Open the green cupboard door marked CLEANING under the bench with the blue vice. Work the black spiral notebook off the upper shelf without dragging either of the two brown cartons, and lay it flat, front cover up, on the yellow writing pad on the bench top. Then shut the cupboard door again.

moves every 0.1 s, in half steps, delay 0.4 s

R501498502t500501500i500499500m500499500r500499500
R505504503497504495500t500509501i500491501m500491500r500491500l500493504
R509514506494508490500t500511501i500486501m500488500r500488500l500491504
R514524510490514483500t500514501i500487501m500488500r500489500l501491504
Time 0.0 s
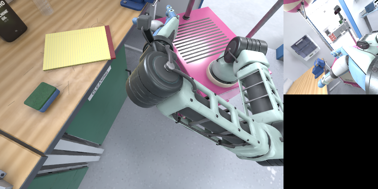C565 R515553333456518588590500544081t513490603i518589604m503590605r489590602l476588586e603594258

R520534511488518476500t500512500i500488500m500488500r500488500l501492503
R524540511487522470500t500512500i500489500m500488500r500488500l500488502
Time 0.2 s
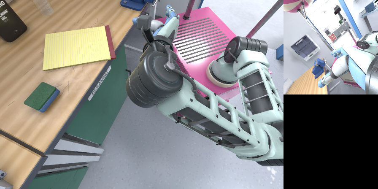C565 R516553333458519589590498543081t513492604i518586605m503587605r489587602l476586587e603594258

R528546512488526461500t500512500i500490500m500488500r500488500l500485501
R528550512489526458500t500501500i500500499m500498500r500494500l500493500
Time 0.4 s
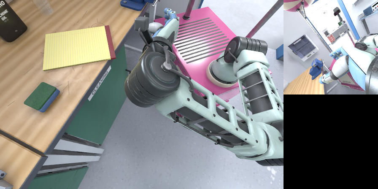C565 R517556334463525590592494539063t513501605i518576606m503578605r490578602l477579590e602593258

R528550512489526456500t501511498i500495499m500498499r500494500l500496500
R528550512492524454500t500502500i500496500m500495500l500498500
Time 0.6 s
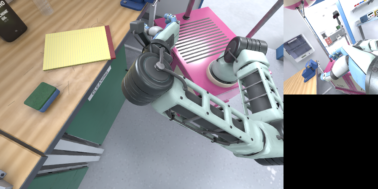C565 R520561335474532591594486532049t513508605i518569606m503571605r490571602l477573592e601593258

R527548515493524455500t500504500m500495500
R525544515496522453500m500496500
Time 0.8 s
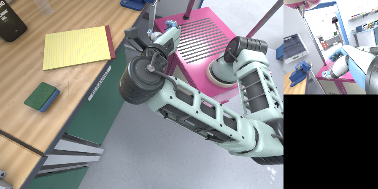C565 R523567336488539591593472524039t513514605i518565605m503565605r490565602l477564592e600593259

R523540516498520452500t501513498i500494499m500498500r500499500
R521538516499518450500t502526492i500487496m500494498
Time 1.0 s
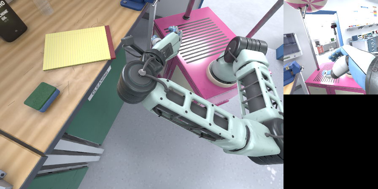C565 R527573337503543590589457517033t513518604i518562605m503565605r490562602l477564592e599594259

R518538517501518451500t500498500i500501500m500499500
R516534517503516449500
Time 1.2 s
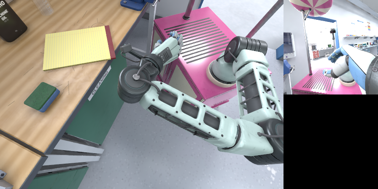C565 R530578338518542589581442511031t513517604i518561605m503561605r490561602l477563592e598596259

R512532518505514450500
R509528519507512450500t499494501
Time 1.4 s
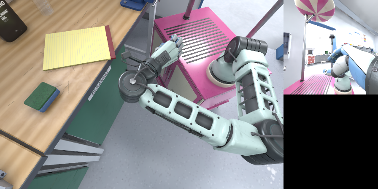C565 R533583340535536586566425505009t514534601i518552603m503558604r490561602l477563592e597598259

R505526520507510450500
R501526521507508450500
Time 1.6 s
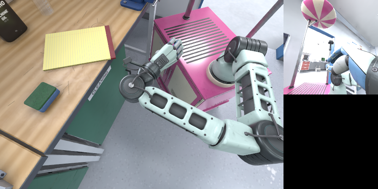C565 R534586341544529585554416501021t513525603i518558605m503559605r490561602l477563592e597600258

R498526522508506448500
R494526521508506448500
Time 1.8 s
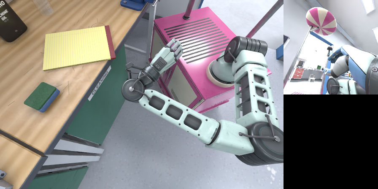C565 R536589343552518583537407496028t513519604i518560605m503560605r490561602l477563592e597603258

R490526520507504450500
R487528519505500450500e509510496
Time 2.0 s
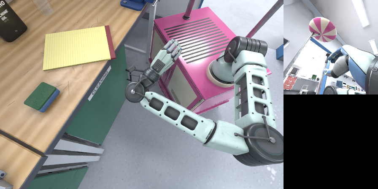C565 R536591344557505582519402493029t513519604i518560605m503560605r490561602l477563592e597606257

R483530518506498448500e514506495
R478532519504496447500
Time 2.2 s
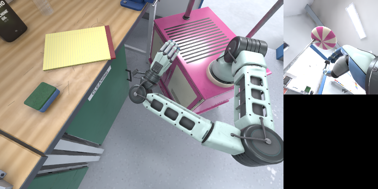C565 R535594346559491581499401490029t513519604i518560605m503560605r490561602l477563592e598608257

R476538519501494449500
R474542518499492450500
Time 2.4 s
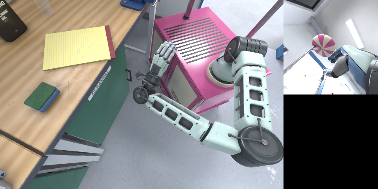C565 R533597348556478580480403487029t513519604i518560605m503560605r490561602l477563592e599610256

R473548517499488448500
R473554516497486449500
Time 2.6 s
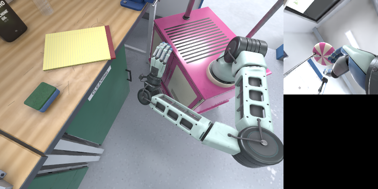C565 R531600350549466580461409485029t513519604i518560605m503560605r490561602l477563592e600611256

R474560514493486450500
R474566514491484450500
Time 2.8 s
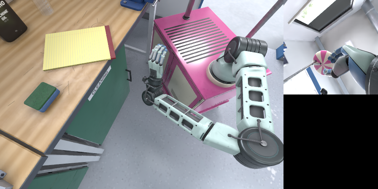C565 R527605352540457581445418484029t512519604i518560605m503560605r490561602l477563592e602611255

R474572512488484451500
R477578510486484453500e508482500
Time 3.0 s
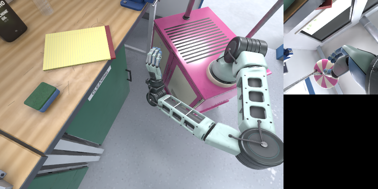C565 R524611353527451583431430481029t512519604i518560605m503560605r490561602l477563592e604612255

R478584511484482452500e504480501
R483590510481482454500e499482502
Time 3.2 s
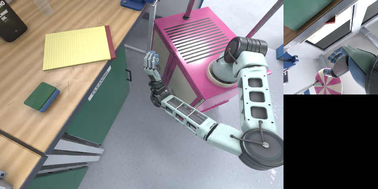C565 R520618354512450586420444479029t512519604i518560605m503560605r490561602l477563592e605611254

R485598510479482455500
R484604512476482456500
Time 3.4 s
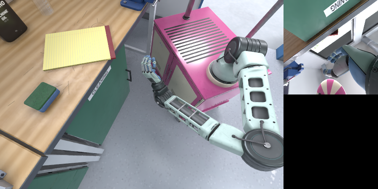C565 R517627355499453588413458476029t512519604i518560605m503560605r490561602l477563592e606610254

R485610517472482457500
R482612520471484461500
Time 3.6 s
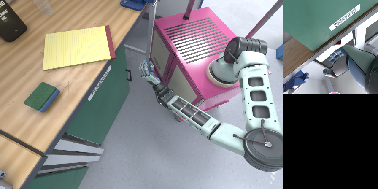C565 R514637356485460590408472472029t512519604i518560605m503560605r490561602l477563592e606608254

R479614525471484463500
R473610530469482469500
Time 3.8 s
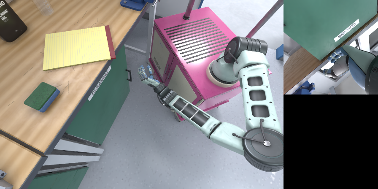C565 R512649357473471592407485467029t512519604i518560605m503560605r490561602l477563592e604607255

R468606535467482477500e390506549
R467596537468482481500e392514556
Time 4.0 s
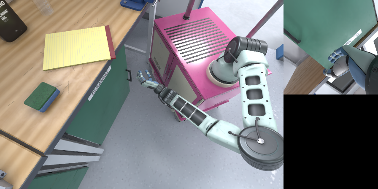C565 R509666359462489592408497461029t512519604i518560605m503560605r490561602l477563592e599607257

R472582536469484485500e400516558
R477564531473486491500e415514556
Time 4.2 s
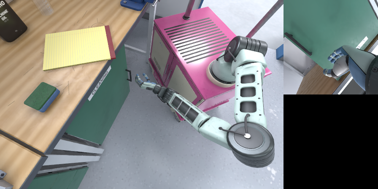C565 R507675362457500590410501457029t512519604i518560605m503560605r490561602l477563592e589606261

R483550526477488494500e423504556
R491532518485492496500e443494545
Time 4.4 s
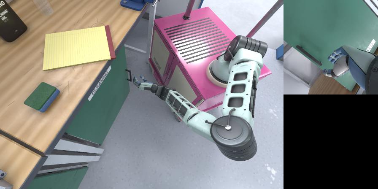C565 R503686365451514586413502451029t512519604i518560605m503560605r490561602l477563592e577608266

hold
R499500502498500499500
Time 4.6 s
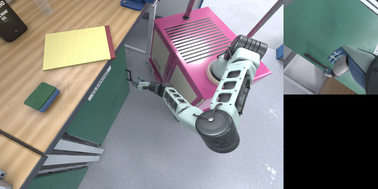C565 R500694368448524582416500446029t512519604i518560605m503560605r490561602l477563592e568610272

hold
hold
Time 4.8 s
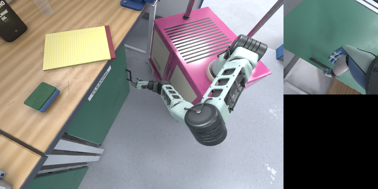C565 R499698370446530578417498444029t512519604i518560605m503560605r490561602l477563592e561610277

hold
R501496502
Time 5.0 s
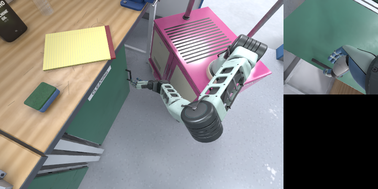C565 R499699370446531578418498444029t512519604i518560605m503560605r490561602l477563592e561609278

R501494502
hold
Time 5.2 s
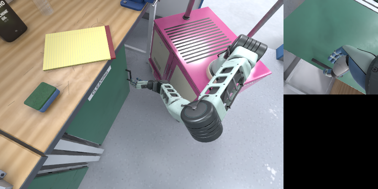C565 R498699370446531578417498444029t512519604i518560605m503560605r490561602l477563592e561609278

hold
R499498502
R490502506
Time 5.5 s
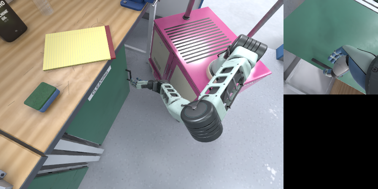C565 R499698370446531578417498444029t512519604i518560605m503560605r490561602l477563592e561609278

R483506510
R475510516500498500500
R472510521
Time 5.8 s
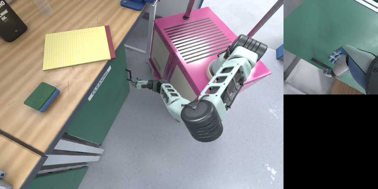C565 R498698370446531578417498444029t512519604i518560605m503560605r490561602l477563592e560609278

R472510526e476518520
R476510529e478520519
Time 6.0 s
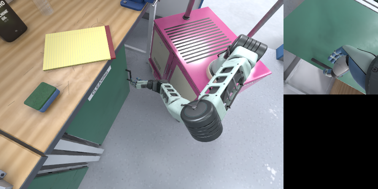C565 R496699371446531578417498444029t512519604i518560605m503560605r490561602l477563592e559609279

R481510526
R488506522
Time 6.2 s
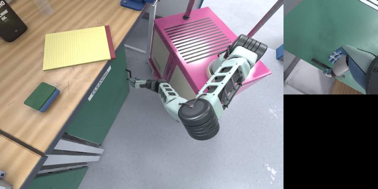C565 R494700373445531578418498443029t512519604i518560605m503560605r490561602l477563592e556611282

R495502511
hold
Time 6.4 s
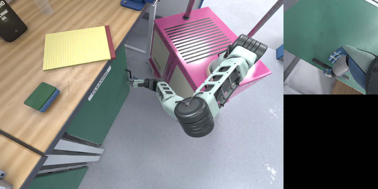C565 R491702376445530578418498443029t512519604i518560605m503560605r490561602l477563592e554613284

hold
hold
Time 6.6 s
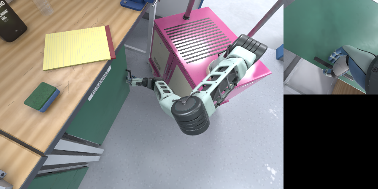C565 R489702378445530578418498443029t512519604i518560605m503560605r490561602l477563592e552614286

Rt500505500i500495500m500495500r500495500l500495500
hold
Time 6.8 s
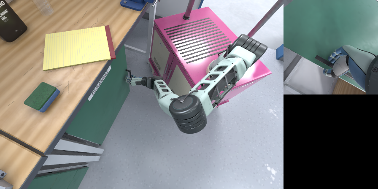C565 R489703379445530578418498443029t512519604i518560605m503560605r490561602l477563592e552615286

Ri500495500m500495500r500495500
Rt500504500i500495500m500495500r500494500l500495500
Ri500495500m500495500r500495500l500495500
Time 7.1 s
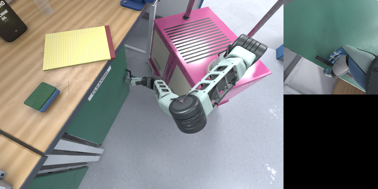C565 R489703379445530578418498443027t512520604i518559605m503559605r490559602l477561592e552615286

Rt500503500i500495500m500495500r500494500l500495500
Rt500503500i500495500m500495500r500494500l500494500
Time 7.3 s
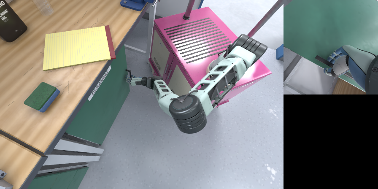C565 R489703379445530578418498443020t513523604i518556605m503555605r490556602l477558592e552615286

Rt500504500i500495500m500495500r500494500l500494500
Rt500504500i500495500m500495500r500494500l500494500
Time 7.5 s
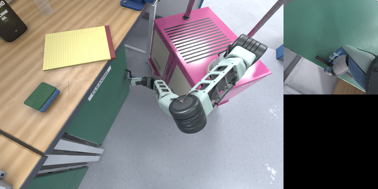C565 R489703379445530578418498443014t513525604i518552605m503552605r490552602l477555592e552615286

Rt500504500i500494500m500495500l500494500
Rt500501500i500496500m500499500r500495500l500494500
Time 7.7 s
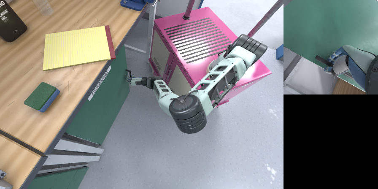C565 R489703379445530578418498443010t513526604i518550605m503549605r490549603l477552592e552615286

Rt501509497i500495498m500499499
R507498498t502522490i499490494m500496497
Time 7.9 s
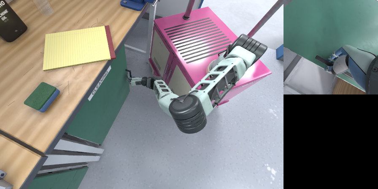C565 R489703379445530578418498443005t513529604i518547606m503546605r489545603l476548592e552615286

R519498491501500498500t504531483i499485491m501493496l501498499
R532498480499502498500t504531482i499485491m501493496
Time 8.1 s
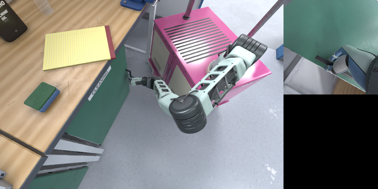C565 R489703379445530578418498443002t513529605i518544606m503543605r489542603l476544592e552615286

R545496471t505530482i499485491e531488471
R556496459497504497500t505530482i500484491m500495497l501497499e541482461
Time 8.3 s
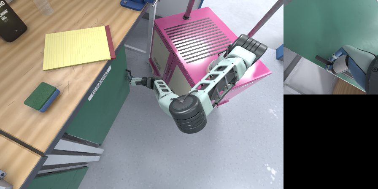C565 R489703379445530578418498443000t513532604i518542605m503543604r489540603l476543592e552615286

R567496450495506497500r500499500e551472458
R574496439493506496500i499484492e557462455
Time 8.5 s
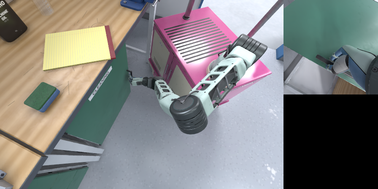C565 R493703378446531578417499444000t512534602i516542604m504539602r489540603l476542592e553614285

R578496432491506494500e564456455
R577496428489508493500e570448457
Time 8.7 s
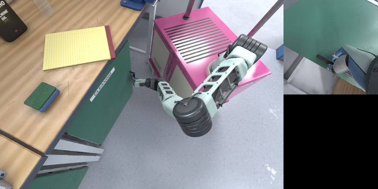C565 R499703374448532579417499445000t513535602i517542603m505539602r489540603l476542592e557612281

R574496425487508494500i499483491e571444461
R571496422487508494500i499482491l500499500e573440466
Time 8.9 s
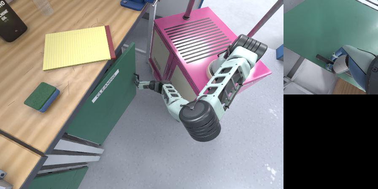C565 R507703369450535579415499447000t513535602i517542604m505538602r489539603l477541591e563609276

R568494417488508493500l499499500e577438469
R564496414488508493500i499484491l501500500e578436473
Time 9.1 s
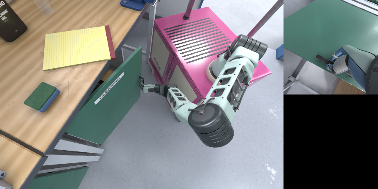C565 R516703362453539579414500449000t513535602i517542604m505538602r489539603l477540591e570604272

R559496412488506493500l501499500e576438479
R555496411488504493500i499483491r500499500e575442483
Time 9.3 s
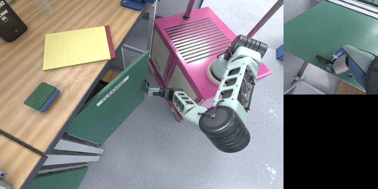C565 R524703354456544579413500451000t513535602i517541604m505538602r489539603l477540591e577599268

R552496406487502494500e576444487
R548496405489500495500t504529483i499483491e573448491
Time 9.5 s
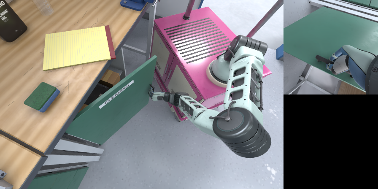C565 R531703345460548578411500454000t513535602i517541604m505538602r489539603l477539591e585593265

R545496402489498495500e572452494
R539496401491498495500i499482490e569458496
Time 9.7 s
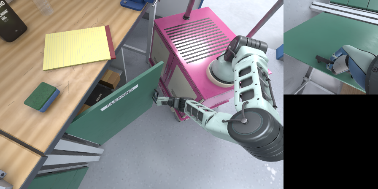C565 R538703336462553576411501455000t513535602i517541604m505538602r489539603l478539591e593587263

R535498402493496496500m500495498
R531498399493494496500r499503501
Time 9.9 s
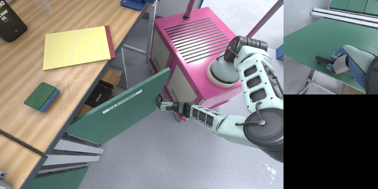C565 R543703326463556574411501455000t513536602i517541604m505538602r490538602l478539591e601582262

R528498396494494498500
R522498396494494498500r499505503
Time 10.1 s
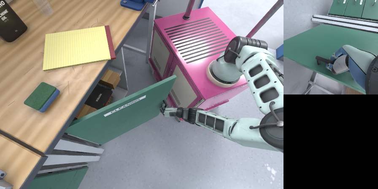C565 R548703315463559572411501454000t513536602i517541604m505538602r490536601l478539591e609578261

R517500397494492498500
R514500394494492498500i498481489r498506503
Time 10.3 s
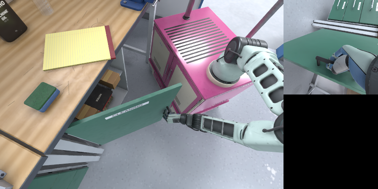C565 R552703305462561570412501452000t513536602i517541604m506539603r490534600l478539591e614575261

R509500395494494498500
R505500398497494497500
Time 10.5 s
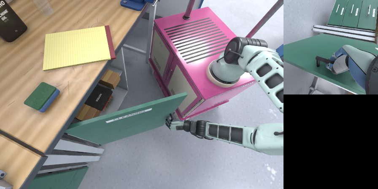C565 R554703294461562568413500450000t513536602i517541604m506538603r491534600l478539591e619573261

R502500399497496497500r499504502
R500500409495496497500r500502501
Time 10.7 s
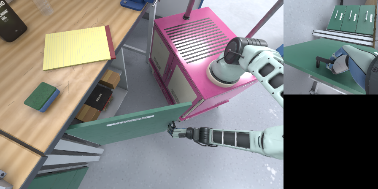C565 R556703282459564566415499448000t513536602i517541604m506539603r491535600l478539591e623571261

R496500420t503527484r501495498
R497500433497498497500t503525485
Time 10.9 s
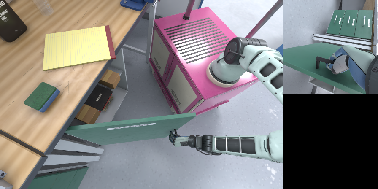C565 R556703268459565564416499446000t513537602i518541604m506539603r489537601l478539591e624571261

R497500448497500497500r501496498
R499500467t503526485i497480488r501498499
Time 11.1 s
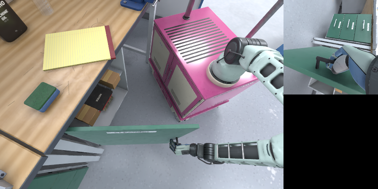C565 R556703261459566563416499446000t513538602i518542605m506539603r489538602l478539591e624571261

R502500486
R505500497i497479488
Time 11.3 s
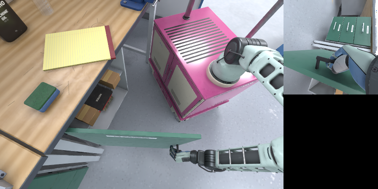C565 R555703254459567562416499445000t513538602i518542605m506539603r489536601l478539591e623572261

hold
Rm498493496
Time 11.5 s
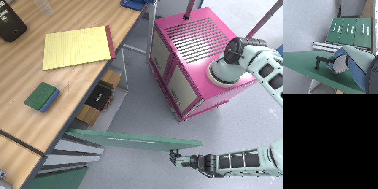C565 R555703249460567562416499446000t513538602i518542605m506539603r490535600l478539591e622572261

R499496502500500500500i497478488
hold
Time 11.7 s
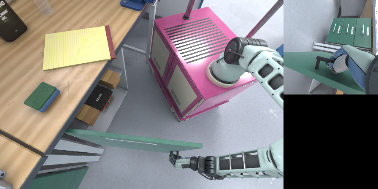C565 R555703249460567562416500446000t513539602i518543605m506540603r490534600l478539591e622572261

hold
R502498501i497477487
Rt501516492i498486493m498495497
R504500499t500503499i500497499m500499500
R506500500t500499500i500501500m501501500r500501500l500501500
Rt500497500i500503500m501503501r499503500l500503500
Rt499496499i500503499m501505500r499505500l500504500
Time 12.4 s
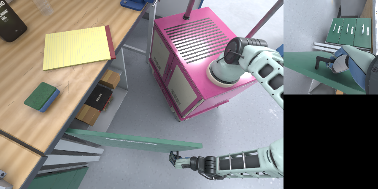C565 R555703249459567562416499446000t513538602i518543605m506540603r490534600l478539591e622572261

Rt499493500i500508500m501509501r499510501l499508500
R500498500t498485502i500514500m501516502r499519502l499520501
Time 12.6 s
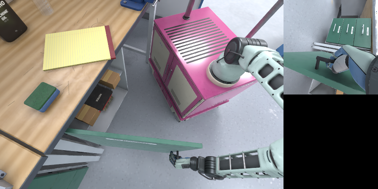C565 R555703249460567562416499446000t514537602i519544606m505540604r490534600l478539591e622573261

Rt499486502m500512501r500519502
Ri499507500m498509501
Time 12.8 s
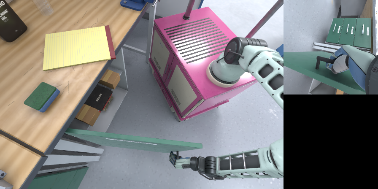C565 R555703249460567562416499446000t514536602i519546606m506541604r490536600l478540591e622573261

Rt500495501m498505500r501507500l500505499
Ri499500500m497503500
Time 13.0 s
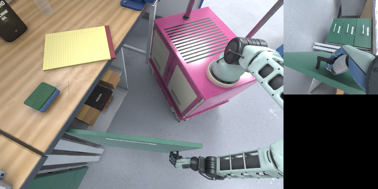C565 R555703249460567562416500446005t514532602i519551605m507547604r489542601l478545591e622573260

Rm498502500r500502500
Rl500501500
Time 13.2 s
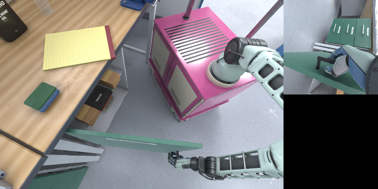C565 R555703249460567562416500446023t513522604i519559606m507556605r489556602l477559592e622573260

hold
hold
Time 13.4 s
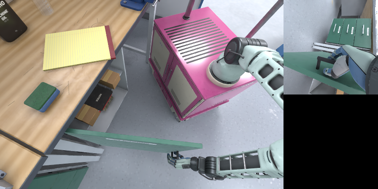C565 R555703249460567562416500446028t513519604i518560606m505559605r490559602l477561592e622573260

R502496501
hold
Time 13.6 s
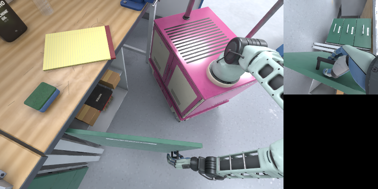C565 R555703249460567562416500446029t513519605i518560606m503560605r489560602l477563591e622573260

hold
R503492497
R509484490
R518474480501496498500
R531462469505492497500
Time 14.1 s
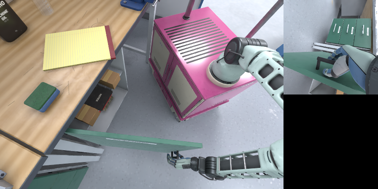C565 R555703249460567562416500446029t513519605i518560606m503560605r489560602l477563591e622573260

R547458471512486495500
R567462489523476492500
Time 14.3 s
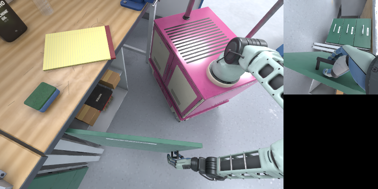C565 R556702248460567562416500446029t513519605i518560606m503560605r489560602l477563591e623572261

R579474523530470487500
R580486563535470485500e525462521
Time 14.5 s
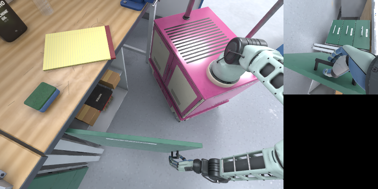C565 R559698245459567562418501443029t513519605i518560606m503560605r489560602l477563591e624568262

R567496597538472483500e513466520
R544500613540474484500e504472516
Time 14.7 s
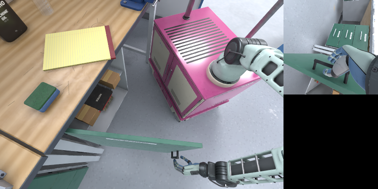C565 R566694243455563563423509437029t513519605i518560606m503560605r489560602l477563591e627564264

R515498622541474484500e492478514
R482496621542476482500
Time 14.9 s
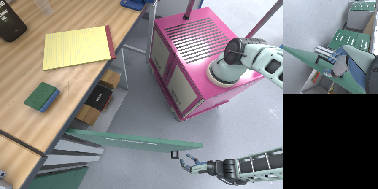C565 R575692249451557566431521430029t513519605i518560606m503560605r489560602l477563591e631560266

R455494614542476482500
R430496599540476482500
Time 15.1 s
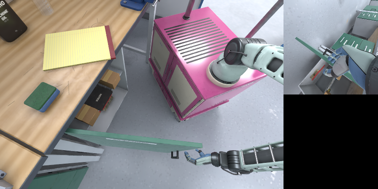C565 R580693261447550568440536428029t513519605i518560606m503560605r489560602l477563591e631557268

R411496586538476481500
R398498572534476482500
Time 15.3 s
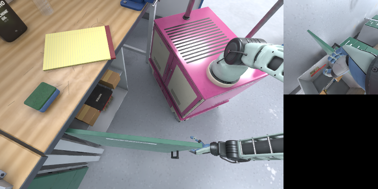C565 R578692274443542570450550429029t513519605i518560606m503560605r489560602l477563591e629555269

R393500560529478485500
R387500551526478486500
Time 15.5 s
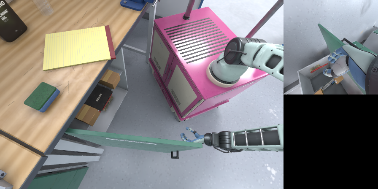C565 R571692285439535571460564434029t513519605i518560606m503560605r489560602l477562591e623554270

R383498543524478486500
R380498540522478487500
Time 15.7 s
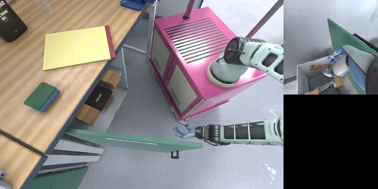C565 R559692293435530569471575440029t513519605i518560606m503560605r489560602l477562591e615555271

R382500539522478489500
R382502539522478489500
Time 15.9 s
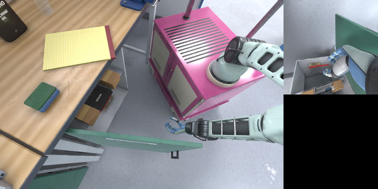C565 R547692298430526567479582446029t513519605i518560606m503560605r489560602l477562591e607556273

R382502539522478489500
R378504540523476490500
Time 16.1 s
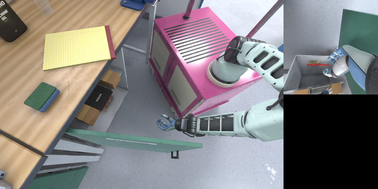C565 R533692303426524563487587453029t513519605i518560606m503560605r489560602l477562591e598558275

R381504536523476490500e441538511
R384504537522476489500e444542510
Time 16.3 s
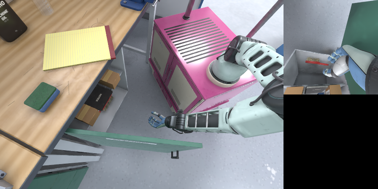C565 R521692307422522559495591459029t513519605i518560606m503560605r489560602l477562591e591560277

R391504537521478491500
R404502534519480493500
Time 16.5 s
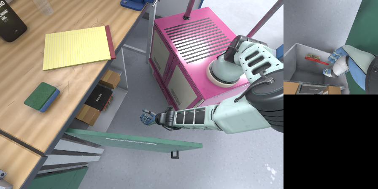C565 R504693312417519553503595470029t513519605i518560606m503560605r489560602l477562591e584564278

R422502529517484492500
R438500523512488493500
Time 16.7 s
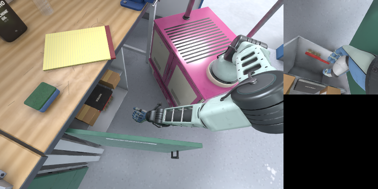C565 R494694314414518548508597477029t513519605i518560606m503560605r489560602l477562591e578569279

R459498516509492496500
R481496509504496499500
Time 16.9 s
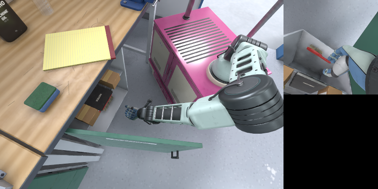C565 R483694318411517543512598485029t513519605i518560606m503560605r489560602l477562591e573573280

hold
hold
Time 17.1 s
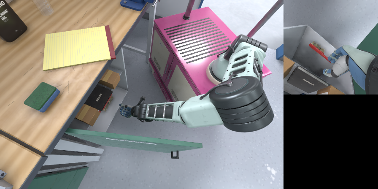C565 R474694321410518539516598492029t513519605i518560606m503560605r489560602l477562591e569576281

hold
R490498506501500504500
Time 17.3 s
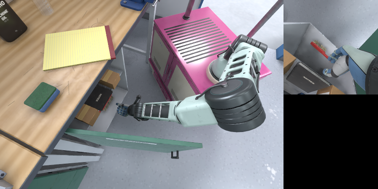C565 R473694321409517539516598494029t513519605i518560606m503560605r489560602l477562591e568578281

R476498512502500509500
R466498518503498511500
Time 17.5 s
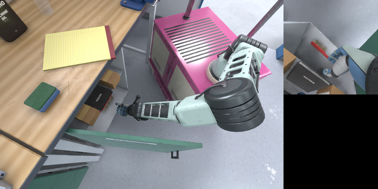C565 R473694321409517539516599494029t513519605i518560606m503560605r489560602l477562591e568577281

R461498521507498514500
R457500522507500514500
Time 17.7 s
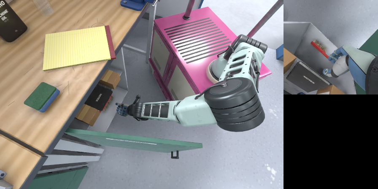C565 R472694322409516539515599494029t513519605i518560606m503560605r489560602l477562591e568578281

R451498520507500514500
R455498521505498512500e483536502
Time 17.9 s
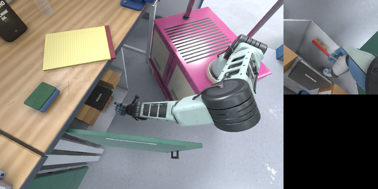C565 R468694324408512538511599495029t513519605i518560606m503560605r489560602l477562591e566580282

R462498517e481524507
R469498515499500502500
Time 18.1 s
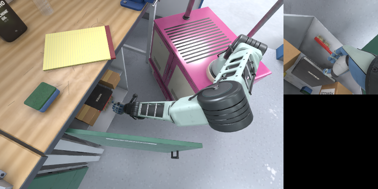C565 R464694326408506539505600498029t513519605i518560606m503560605r489560602l477562591e564584281

R478498511
R490496506
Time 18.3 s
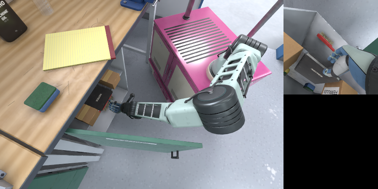C565 R458694328408500538500600500029t513519605i518560606m503560605r489560602l477562591e562589281

R497496503
hold
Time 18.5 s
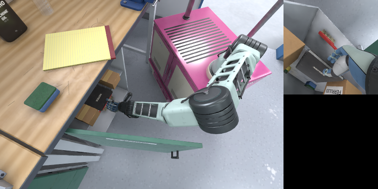C565 R455694329408500538500600500029t513519605i518560606m503560605r489560602l477562591e560590283

hold
Rt500505500i500495500m500495500r500495500l500495500
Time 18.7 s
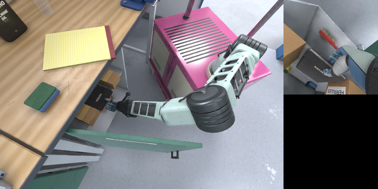C565 R454694330408500538500600500029t513519605i518560606m503560605r489560602l477562591e560590283

Ri500494500
Rt500505500i500494500m500494500r500495500l500495500
Rt500505500i500494500m500494500r500495500l500495500
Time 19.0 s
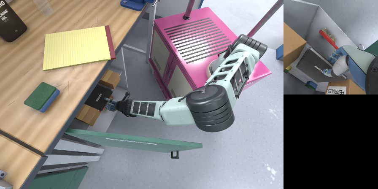C565 R454694330408500538500600500029t513519605i518560606m503560605r489560602l477562591e560590283

Ri500494500m500494500r500495500l500495500
Rt500504500i500494500m500494500r500494500l500495500
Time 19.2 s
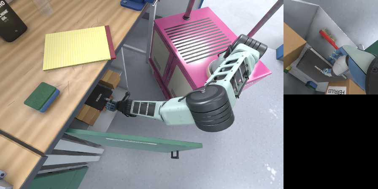C565 R454694330408500538500600500022t513522605i518556606m503557606r489557602l477559591e560590283

Rt499500500i500493500m500494500r500494500l500496500
Rt500499500i500496500m500494500r500494500l500496500
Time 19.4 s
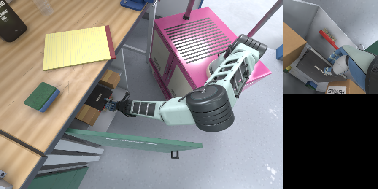C565 R454694330408500538500600500016t513524605i517553606m503553606r489554602l477556592e560590283

Rt501515495i500492497m500496498r500493500l500492500
Rt504531487i499486493m500494496r500496500
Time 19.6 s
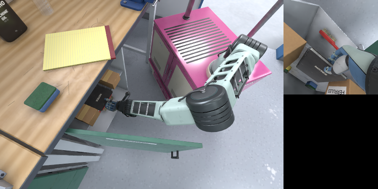C565 R454694330408500538500600500011t513526605i518550606m503550606r489551602l477553591e560590283

R502496501t506540477i499481489m501492494r501494497
R514492495501500502500t505538478m501491494r502491496
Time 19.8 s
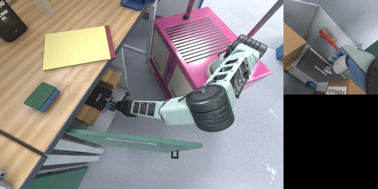C565 R454694330408500538500600500011t513524605i518548607m503547606r489548603l477551592e560590283

R530484489501500504500t505538478i499479489m501489494l501497499
R544474483502500509500t505537479m500489495r501492496
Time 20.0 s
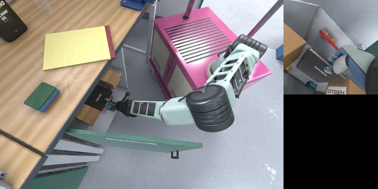C565 R454694330408500538500600500008t513527605i518547606m503547605r489547604l477546592e560590283

R548460482503500511500
R538434483504500516500r501494497
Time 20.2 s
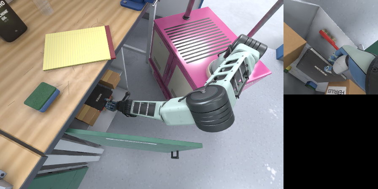C565 R455693330408499538500600501007t513528604i516547605m504547605r489547603l477546592e561590282

R523408490503498519500
R525398492504498522500t502538478m501491495r501497499e560456479
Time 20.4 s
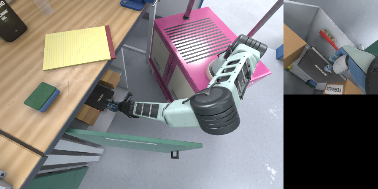C565 R459691328408497538497600502007t514528604i517548605m504547605r490545603l477544591e565588280

R538398489506498522500e571460474
R557408482506498518500e582456472
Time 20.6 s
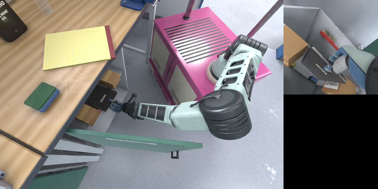C565 R464682325408490538490599503007t515527604i517548605m503546605r490543601l478543591e570585276

R572418480505498512500e587454476
R587436476504496507500e595456478
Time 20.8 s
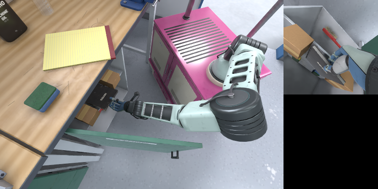C565 R466674325408484537485599504007t516527604i517548605m503546605r490543601l478543591e576579275

R596450474505494505500e596460480
R598460473506494502500e599464485
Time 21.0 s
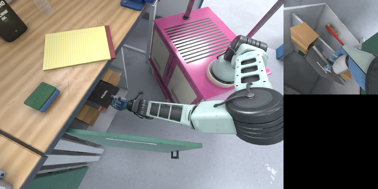C565 R472664323409478535479598506007t515527604i517548605m504546605r490543602l478543591e584573273

R599464471504494499500e603464488
R597460470504494499500
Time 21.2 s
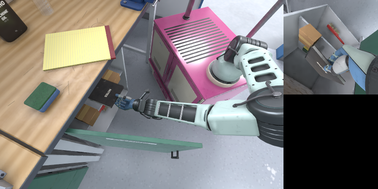C565 R481657320409476534477597507007t515527604i517548605m504546605r490543602l478543591e594568271

R595452471506492502500t500538478m500491496
R590444472505492503500
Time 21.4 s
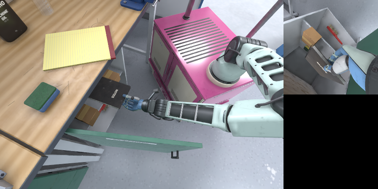C565 R492653317408476531477597508007t515527604i517548605m504546604r490543602l478543591e605563269

R585434475505492503500
R578426479505490505500e618456532
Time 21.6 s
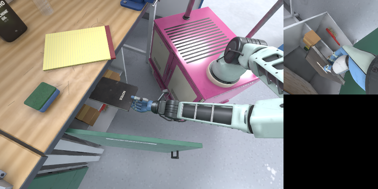C565 R503649313407477528478597509007t515527604i517548605m504546604r490543602l478543591e616558269

R571418482502490507500e615454543
R559408487500492506500e605448557
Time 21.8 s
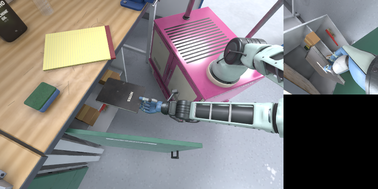C565 R513643310406476524478597510007t515527604i517548605m504546605r490544602l478543591e628553271

R545398495498492506500e593444570
R518394509498494506500e563442575
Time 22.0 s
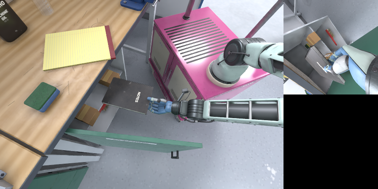C565 R522636307405475520477597510007t515527604i517548605m504547605r490544602l478543591e641547275

R492396523e533446571
R465404538e500452560
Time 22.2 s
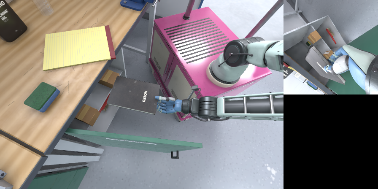C565 R529626305405474517475596510007t515527604i517548605m504547605r490544602l478543591e652541281

R446418548502500501500e475458547
R431434556503502497500e450460540
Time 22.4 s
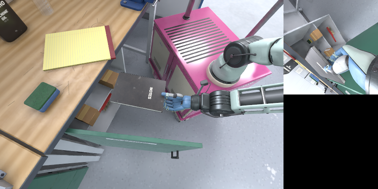C565 R531615306405473515474596508007t515527604i517548605m504547605r490544602l478543591e660534290

R425450563503502495500e432462538
R418468567502502494500t500538478e414460541
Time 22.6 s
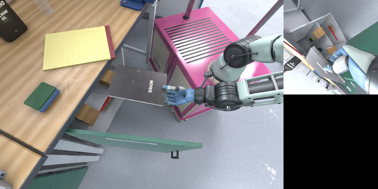C565 R528605310405473515474596508007t515527604i517548605m504547605r490544602l478543591e660529297

R415484568500502492500e402462548
R419496571501500490500e397462559
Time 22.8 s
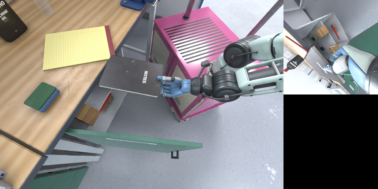C565 R520598316404475515476597510007t515527604i517548605m504547605r490544602l478543591e656524301

R424506575499500489500e396466570
R433512579498498491500e400468579
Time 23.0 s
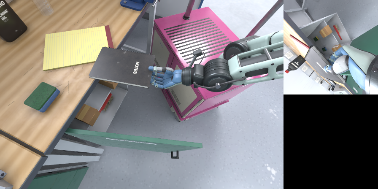C565 R511595323404477516479597510007t514527604i517548605m504547605r490544602l478543591e646520306

R446514579497498495500e414474581
R464518573498498499500e430480575
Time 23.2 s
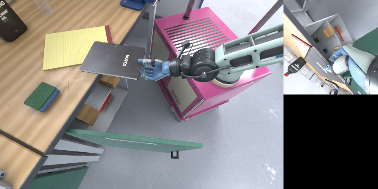C565 R502595330403482516483598511007t514527604i517548605m504547605r490544602l478543591e636516311

R478520567499496502500e443486566
R492520552501496502500e460490556
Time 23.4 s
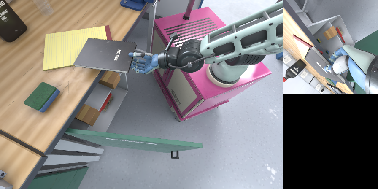C565 R495596339402486516487599510007t514527604i517548605m504547605r490544602l478543591e625513320

R500518539e471492546
R502508523501498502500
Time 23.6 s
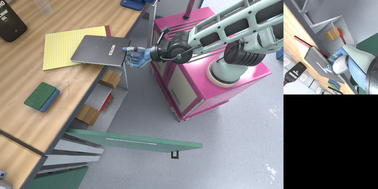C565 R490598347402486515488599509007t514527604i517548605m504547605r490544602l478543591e617511328

hold
R504498501
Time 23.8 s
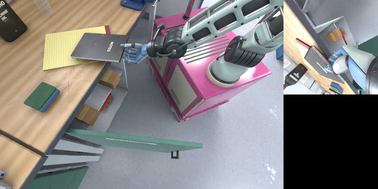C565 R489601352402486514487599509007t514527604i517548605m504547605r490544602l478543591e612510334

hold
hold
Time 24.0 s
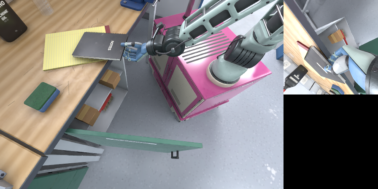C565 R489602355402486513487599510007t514527604i517547605m504547605r490544602l478543591e610509337

R501496502499500504500t500538479m499492497
R501498502
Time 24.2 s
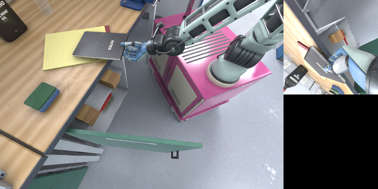C565 R489602355402486513487599510007t514527604i517547605m504547605r490544602l478543591e610509338

R501504502
R499508502e489502501
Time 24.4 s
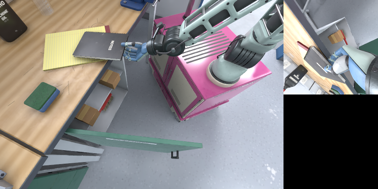C565 R489602355402486513487599510007t514527604i517547605m504547605r490544602l478543591e610509337

R501508502e488502505
R501508502e491502504
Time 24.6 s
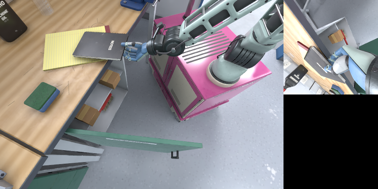C565 R489602355402485513486599509007t513527604i517548605m503547605r490545602l478543591e610509338

R501510502e490502499
R501508502e491504495
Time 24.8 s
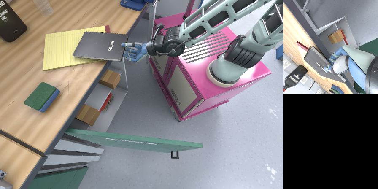C565 R489603355402485513486599509007t513527605i517547605m502547605r490545602l478543591e609509338

R501508502e491504494
R502508501500500500500t501538478i499479490m502491496r500494497e491504495
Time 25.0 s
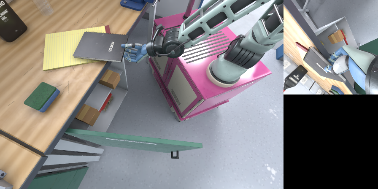C565 R489604355402485513486599509007t512527605i517547605m502547605r490545602l478543591e608510338

R502510501
R501508502
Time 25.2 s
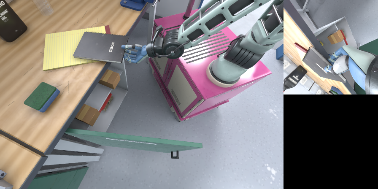C565 R489606355402484513486598509007t512527604i517547605m502547605r490545603l478543591e607510338

R501496502
hold
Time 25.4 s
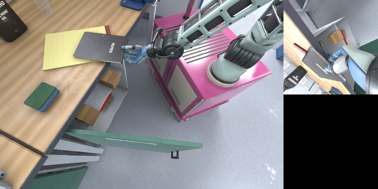C565 R489607355402485513486599510007t512528604i517547605m503547605r489545603l477543591e606510337

hold
hold
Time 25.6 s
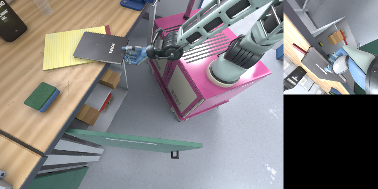C565 R489608355402484513486598510007t512527604i517547605m504547605r489545602l477543591e605511337

hold
hold
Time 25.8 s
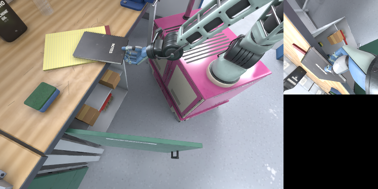C565 R489607355402485513486599509007t512527604i517547605m504547605r489545602l477543591e606510337

R501498502500500500500t500530487i499484493m500493497r501496498
Rt499511497i500494498m500498499r500499499
Rt500499500i501501500m500501500r500501500l500501500
Rt501498500i502502500m500502500r500502500l500502500
Rt500498499i501503500m500503500r500503500l500504500
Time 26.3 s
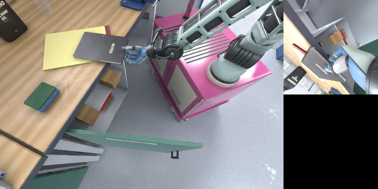C565 R489607355402485513486599510007t512527605i516547605m504547605r489545602l477543591e606510337

Rt500497499i500504500m500504500r500504500l500505500
Rt500492500i500511500m500511500r500512500l499515501
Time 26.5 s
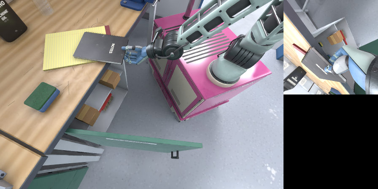C565 R489607355402485513486599510010t512525605i517549606m504548606r488546602l477543591e606510337

Rt500494500i500509500r501511500
Rt500497500m499506500l499510500
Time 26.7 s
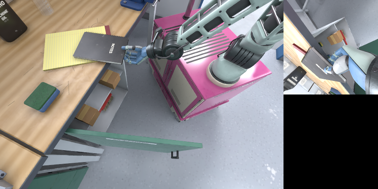C565 R489607355402485513486599510013t512524605i517550605m504549606r489547602l477545591e606510337

Rl500505500
Rr500501500
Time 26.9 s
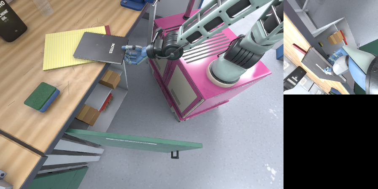C565 R489607355402485513486599510024t512520604i517556606m504556606r489555602l477554592e606510337

hold
hold
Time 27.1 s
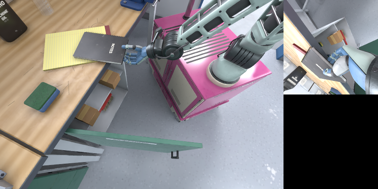C565 R489607355402485513486599510029t512518604i517559606m504559606r489559602l476559592e606510337

hold
R504498501
R508496502497502495500
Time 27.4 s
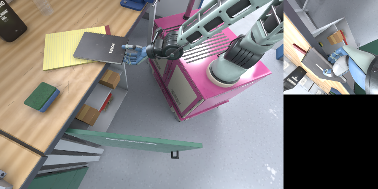C565 R489607355402485513486599510029t512518604i517560606m503559606r489560602l477562592e606510337

R512494503494502490500e517490521
R517492505492502485500
R523490506490504483500
R524488504489504478500
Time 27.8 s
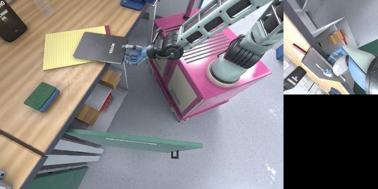C565 R490607355402486513488599509029t512518604i517560606m503559606r489560602l477562592e607510338

R524486504490502477500
R517488505491502473500
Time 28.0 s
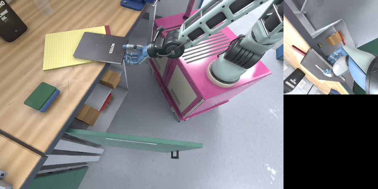C565 R491607356401492514493600506029t512518604i517560606m503559606r489560602l477562592e609509341

R506480502491502473500e529530384
R497468495493500473500
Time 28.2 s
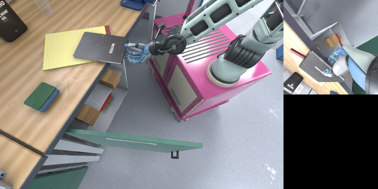C565 R494606356401500516501600503029t512518604i517560606m503559606r489560602l477562592e614507342

R494466498494500469500
R493474504495500465500
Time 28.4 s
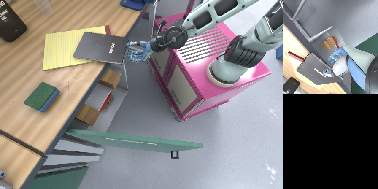C565 R496606357402511517511599499029t512518604i517560606m503559606r489560602l477562592e617508337

R484482506493500463500
R473488507493502463500
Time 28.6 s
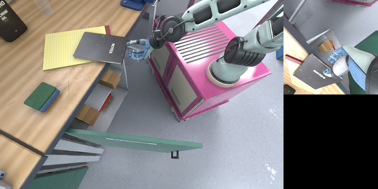C565 R496603356404522516521598496029t512518604i517560606m503559606r489560602l477562592e619513322

R462492511493502463500
R451496512493500465500
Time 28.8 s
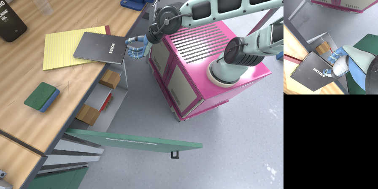C565 R495601356407534515534594495029t512518604i517560606m503559606r489560602l477562592e617517313

R445498512494500467500
R441500511496500470500
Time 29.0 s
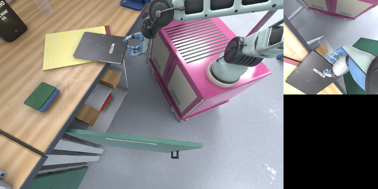C565 R493600357413547515546588492029t512518604i517560606m503559606r489560602l477562592e610521309

R441500513496500478500m500500499
R443500514497500487500
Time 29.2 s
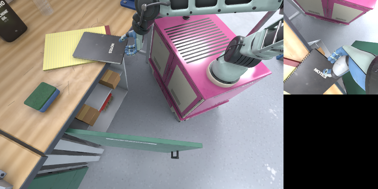C565 R488600358420559513558581490029t512518604i517560606m503560606r489560602l477562592e601524309

R445500512
R447500511498500499500i501500500
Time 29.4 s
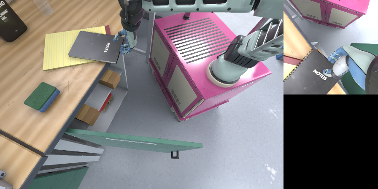C565 R480600359429569513568572489029t512518604i517560606m503560606r489560602l477562592e590528310

R452500510
R459498508
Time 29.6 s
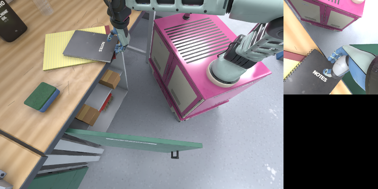C565 R476600360431572512571570489029t512518604i517560606m503560605r489560602l477562592e581532311

R467498506
R478498506
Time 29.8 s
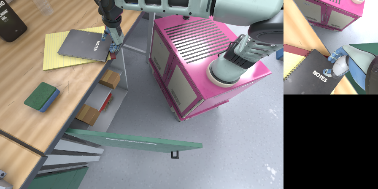C565 R470600361432572512571569488029t512518604i517560606m503560605r489560602l477562592e576535313

R488500505
Ri500499499m500500501
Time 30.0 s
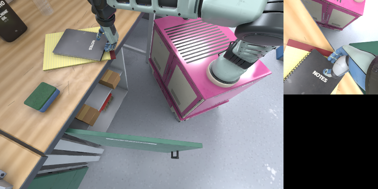C565 R465601361432572512571569488029t512518604i518560606m503560605r489560602l477562592e572537314

hold
Rm500499501
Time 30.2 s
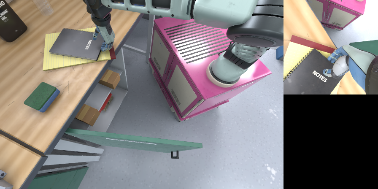C565 R462600362432572512571569488029t512518604i518560606m503560605r489560602l477562592e569539315

R505490497501498504500t500505500i500496500m500499500r500495500l500496500
R513466481502494515500i500497500m500500499
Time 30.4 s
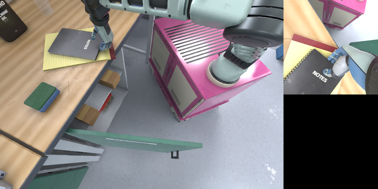C565 R462601362432572512571569488029t512518604i518560605m503560605r489560602l477562592e569539315

R516450465503492528500i500497500r500495500l500495500
R507458458501488533500t500504500i500497501m500501500r500495500l500494500
R493472457499484533500r500495500l500494500
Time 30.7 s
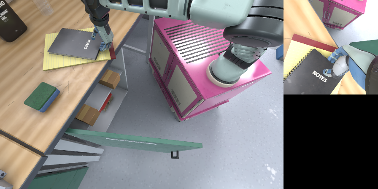C565 R462600362431571512570570489027t512519604i518559605m503560606r489559602l476561592e570538315

R487482455498482532500t500503500i500496500r500495500l501494500
R486486451497480534500t500504500i500494500r500495500l501494500
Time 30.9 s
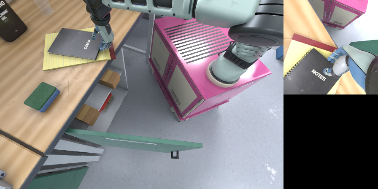C565 R463596359426566510566575491023t513522604i518557605m503560605r489556602l476558592e577534313

R487488447497480534500t500504500i500494500r500495500l500494500
R488488443498478532500t500504500i500494500r500494500l500494500
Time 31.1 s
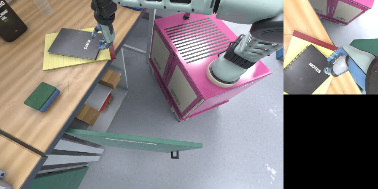C565 R462591353416554505554584495020t513525604i518555606m503561605r489552602l476554592e583531312

R490490435499478533500t500504500i500494500r500495500
R495492424499480535500t500504500i500494500
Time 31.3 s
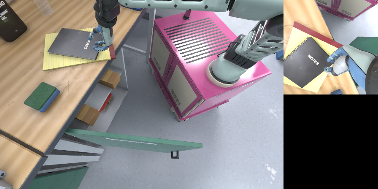C565 R461590349411546500546589497018t513526604i518553605m503561605r489550602l477551592e588528313

R503494412499486533500t500504500i500495499
R508494401499490533500t500504500
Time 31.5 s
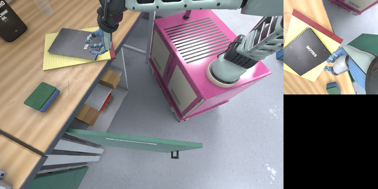C565 R459588342406534493534594499014t513529604i518549606m503561605r489547602l477547592e592525315

R516498395499496529500t500504500
R525500393496502522500t501506498i499496499m500498500r500503500l500503500
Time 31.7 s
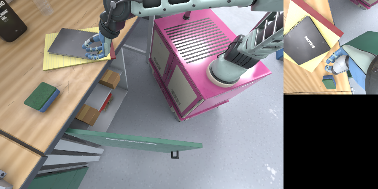C565 R458587334404522485522597501010t513531604i518546606m503561605r489543602l477545592e596522317

R530508394491506516500t500501500i499499500m500499500r500501500l500501500
R533512393488510513500t500502500m500495500r500499500l500499500e507492512
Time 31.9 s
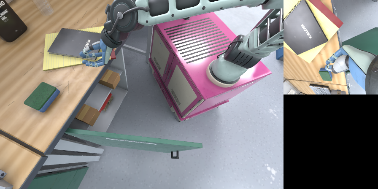C565 R458586324402510481510599502006t513533605i518542605m503561605r489542602l477544592e599519318

R537514400487512509500m500495500e494490523
R542518397486510507500m500495500e494498509
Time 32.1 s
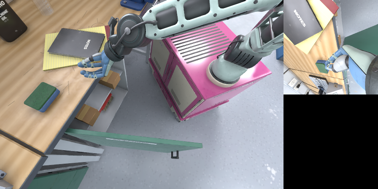C565 R460586312402500480500600501005t513534605i518543605m503561605r489542602l477544592e602519318

R547518403484510506500m500495500
R551524402484510506500m500495500
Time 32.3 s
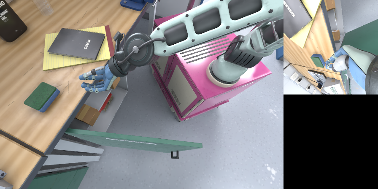C565 R464587297401493484493600497004t512534605i517543606m503559605r489543602l477545592e603518319

R556528405484512504500m500495500
R560532415487512503500m500495500
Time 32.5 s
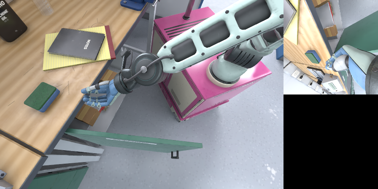C565 R467589289401490488491599493002t512534605i517543606m503556605r489542602l477544592e603517321

R565536420489510501500m500495500
R570540425492510498500m500495500
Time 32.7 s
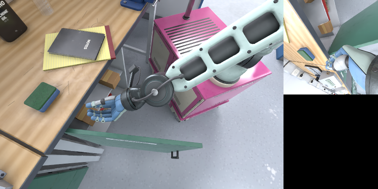C565 R474592275401487493488598486000t512534605i517543606m503552605r489542602l477544592e604518317

R575548435495512495500m500494500
R575554444500514492500t501506498i500497499m500499499
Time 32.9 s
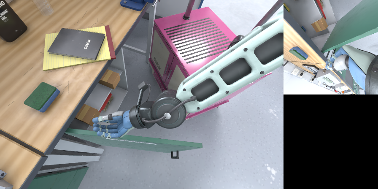C565 R479595268401486497487598482000t512534605i517543606m503550605r489542602l477544592e606520312

R569564458507518488500t501505498
R562574471513520483500i500498499
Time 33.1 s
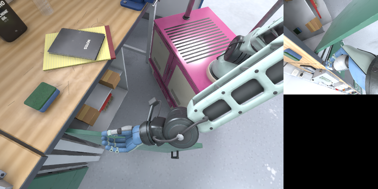C565 R488600258401486503486597479000t512534605i517543606m503546606r489542602l477544592e608522308

R545574485516520477500t501506498i500497499
R530568498516520471500t501507498
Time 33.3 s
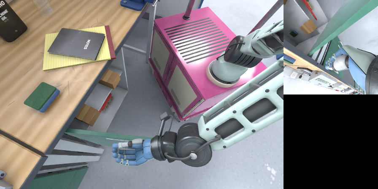C565 R494605253401489506487597479000t512534605i517543606m503543606r489542602l477544592e610525303

R517562505515520469500
R510554509513518468500
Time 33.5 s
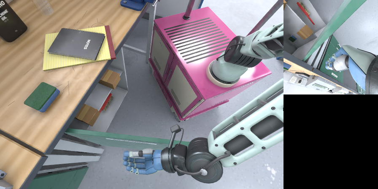C565 R501613248401494513491598483000t512535605i518542606m503544605r489542602l477544592e610528298

R508552508509516465500
R506546508507514465500
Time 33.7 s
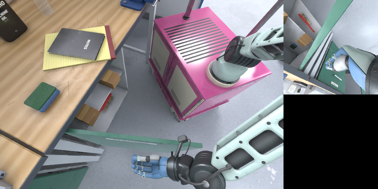C565 R505621247402502520499599490000t511535605i518542605m503545605r489542602l477544592e606531296

R502540509505512464500
R500532515502508468500t501505498
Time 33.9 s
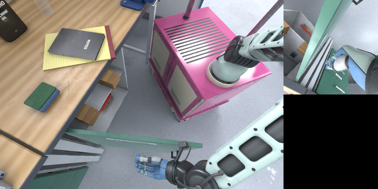C565 R507630248406515529514599496000t511536604i518542605m503545605r489542602l477544592e601534295

R503520536502506478500
R504508553501504488500
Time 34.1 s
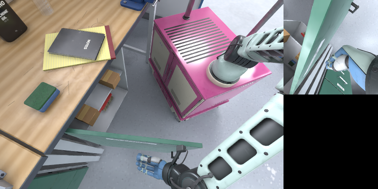C565 R508635249409523534524597497000t511536604i518542605m503545605r489542602l477544592e595537295

R507500560500502492500i500498499
R506498562500500494500
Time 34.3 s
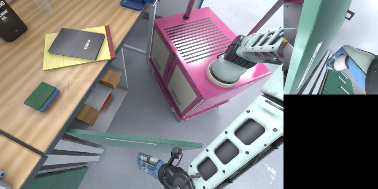C565 R508640250415536538539592498000t511536604i518542605m503545605r489542602l477544592e589539296

R503498575502498492500
R499498589502498492500
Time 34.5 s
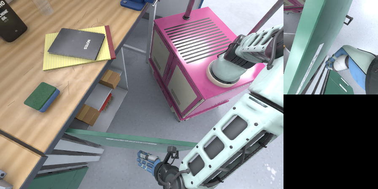C565 R509642254417540539543590498000t511536604i518542605m503545605r489542602l477544592e588538299

R493498602504498493500
R488498608503498495500t501505498
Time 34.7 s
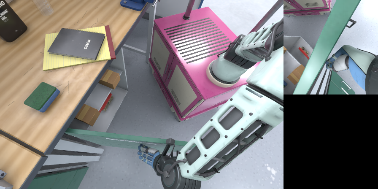C565 R510642260418542540545589498000t511536604i518541605m503545605r489542602l477544592e587535302

R478498612505498497500
R471496608506498500500
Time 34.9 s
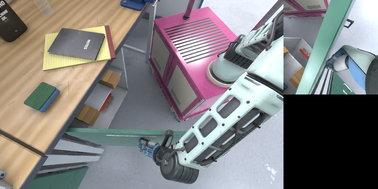C565 R509642271419544539548588499000t511536604i518541605m503545605r489542602l477544592e587532307

R462498604506498502500
R454496602507498504500
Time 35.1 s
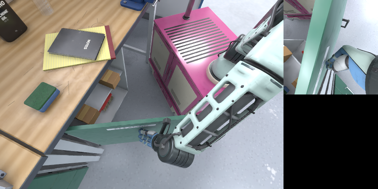C565 R509643280420545539550587501000t511536604i518541605m503545605r489542602l477544592e587528312

R445496597509498506500
R438498593509496506500i501500500e473504522
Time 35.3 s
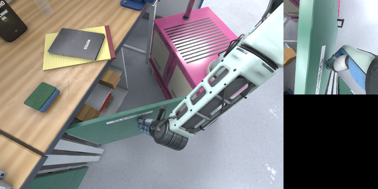C565 R506643292420545539550586503000t511535604i518541605m503545605r489542602l477544592e586526317

R434500586508496508500e469510516
R432500577510496511500e469516506
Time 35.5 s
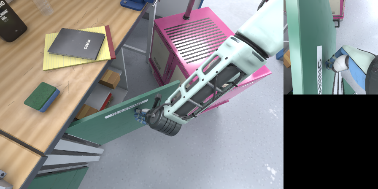C565 R501643303419543540549587506000t511535604i518541605m503545605r489542602l477544592e584526320

R438500562510496511500
R443500551508496508500i499500500
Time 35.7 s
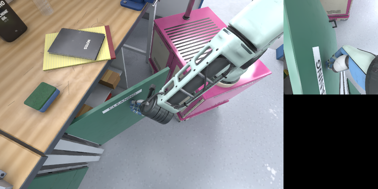C565 R493642315417539540547588510000t511535604i518541605m503545605r489542602l477544592e582526322

R450500540506496508500
R459502530504498507500
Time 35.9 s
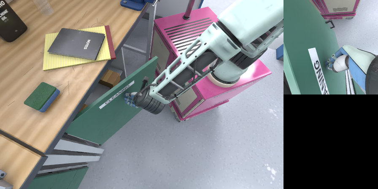C565 R485642324415535540543589514000t511536604i519541605m503545605r489542602l477544592e578528323

R466502520503498505500t501504499m500499500
R471500517503498505500
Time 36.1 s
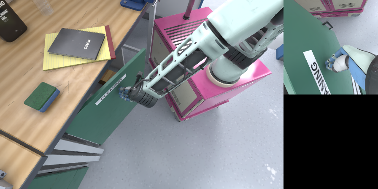C565 R479643329414531540540590517000t511536604i519541605m503545605r489542602l477544592e575530323

R477502515503498505500
R483500510503498503500
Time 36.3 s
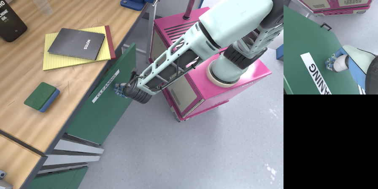C565 R475643332413529540538590519000t511536604i518542605m503545605r489542602l477544592e573532322

R492498506
hold
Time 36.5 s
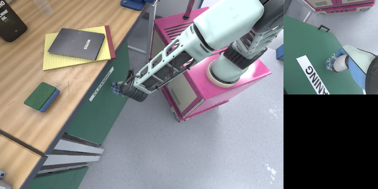C565 R471643334412527540537591520000t511536604i518542605m503545605r489542602l477544592e571533322

hold
hold
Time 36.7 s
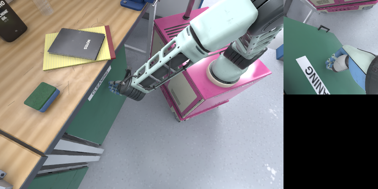C565 R469643336412525540535591522000t511536604i518542605m503545605r489542602l477544592e570534321

R516494494t501503499i500500499m500501500r500501500l500501500
R532490488t501494501i501508502m500508501r500509501l499507501
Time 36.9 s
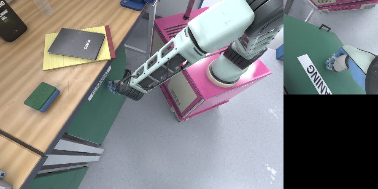C565 R468643336411524540535591522000t511536604i518542605m503545605r489542602l477544592e570535321

R544484481t501479501i501522502m500517501r499520501l498520501
R555482480t501473500i501527500m500519500r500522500l499523500
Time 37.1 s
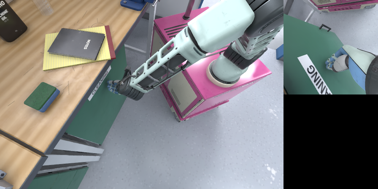C565 R469643336411524540535591522000t511536604i518542605m503545605r489542602l477544592e570535321

R565480474i499522499r501515499
R570478471i499511497m500510499r501509499l501510499
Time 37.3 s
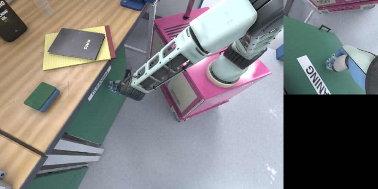C565 R473642334411524539535591522001t511533604i519545606m503549605r489547603l476548593e572533320

R565480474m500506500r500506499l501505499
R556482478l501503499
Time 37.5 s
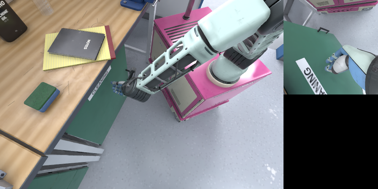C565 R477641332411524539535591522027t512519605i519559609m503559606r489559603l475561593e577530320

R546484483t501500500
R535488487r500501500
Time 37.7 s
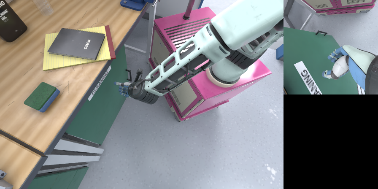C565 R487638328411524539535591522047t512509604i518569606m503567605r490567602l476570593e582527319

R520492493i499500500
hold
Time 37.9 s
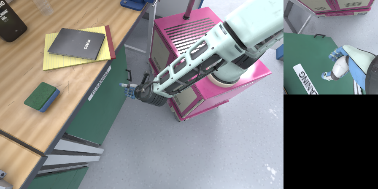C565 R491637326411524539535591522049t512508604i518570606m503569605r489569602l476571592e587525319

hold
hold
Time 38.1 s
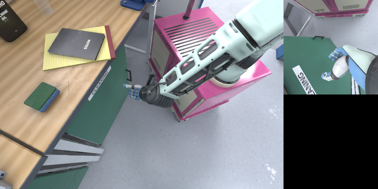C565 R495636324411524539535591522049t512508604i518570606m503570605r489570602l477572592e589523320

hold
hold
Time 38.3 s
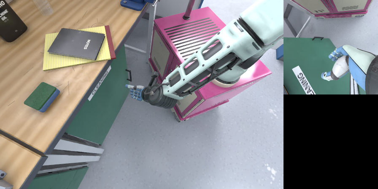C565 R496636324411524539535591522049t513508604i517570606m503570605r489570602l477572592e590523320

hold
R501498504
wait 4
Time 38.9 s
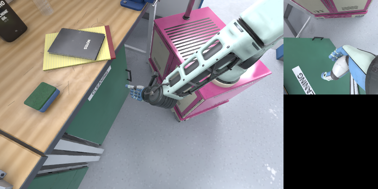C565 R496636324411524539535591522049t513508604i517570606m503570605r489570602l477572592e590523320

hold
hold
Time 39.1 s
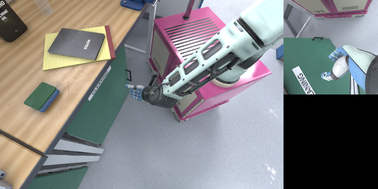C565 R496636324411524539535591522049t513508604i517570606m503570605r489570602l477572592e590523320

hold
hold
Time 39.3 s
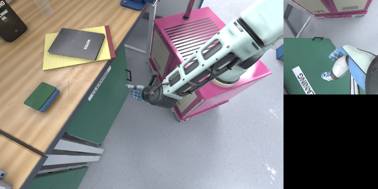C565 R496636324411524539535591522049t513508604i517570606m503570605r489570602l477572592e590523320

hold
hold
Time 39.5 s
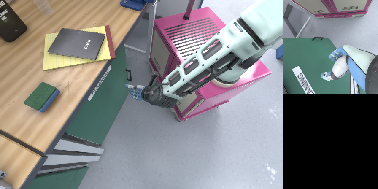C565 R496636324411524539535591522049t513508604i517570606m503570605r489570602l477572592e590523320

hold
hold
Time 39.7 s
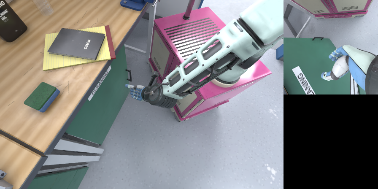C565 R496636324411524539535591522049t513508604i517570606m503570605r489570602l477572592e590523320

done
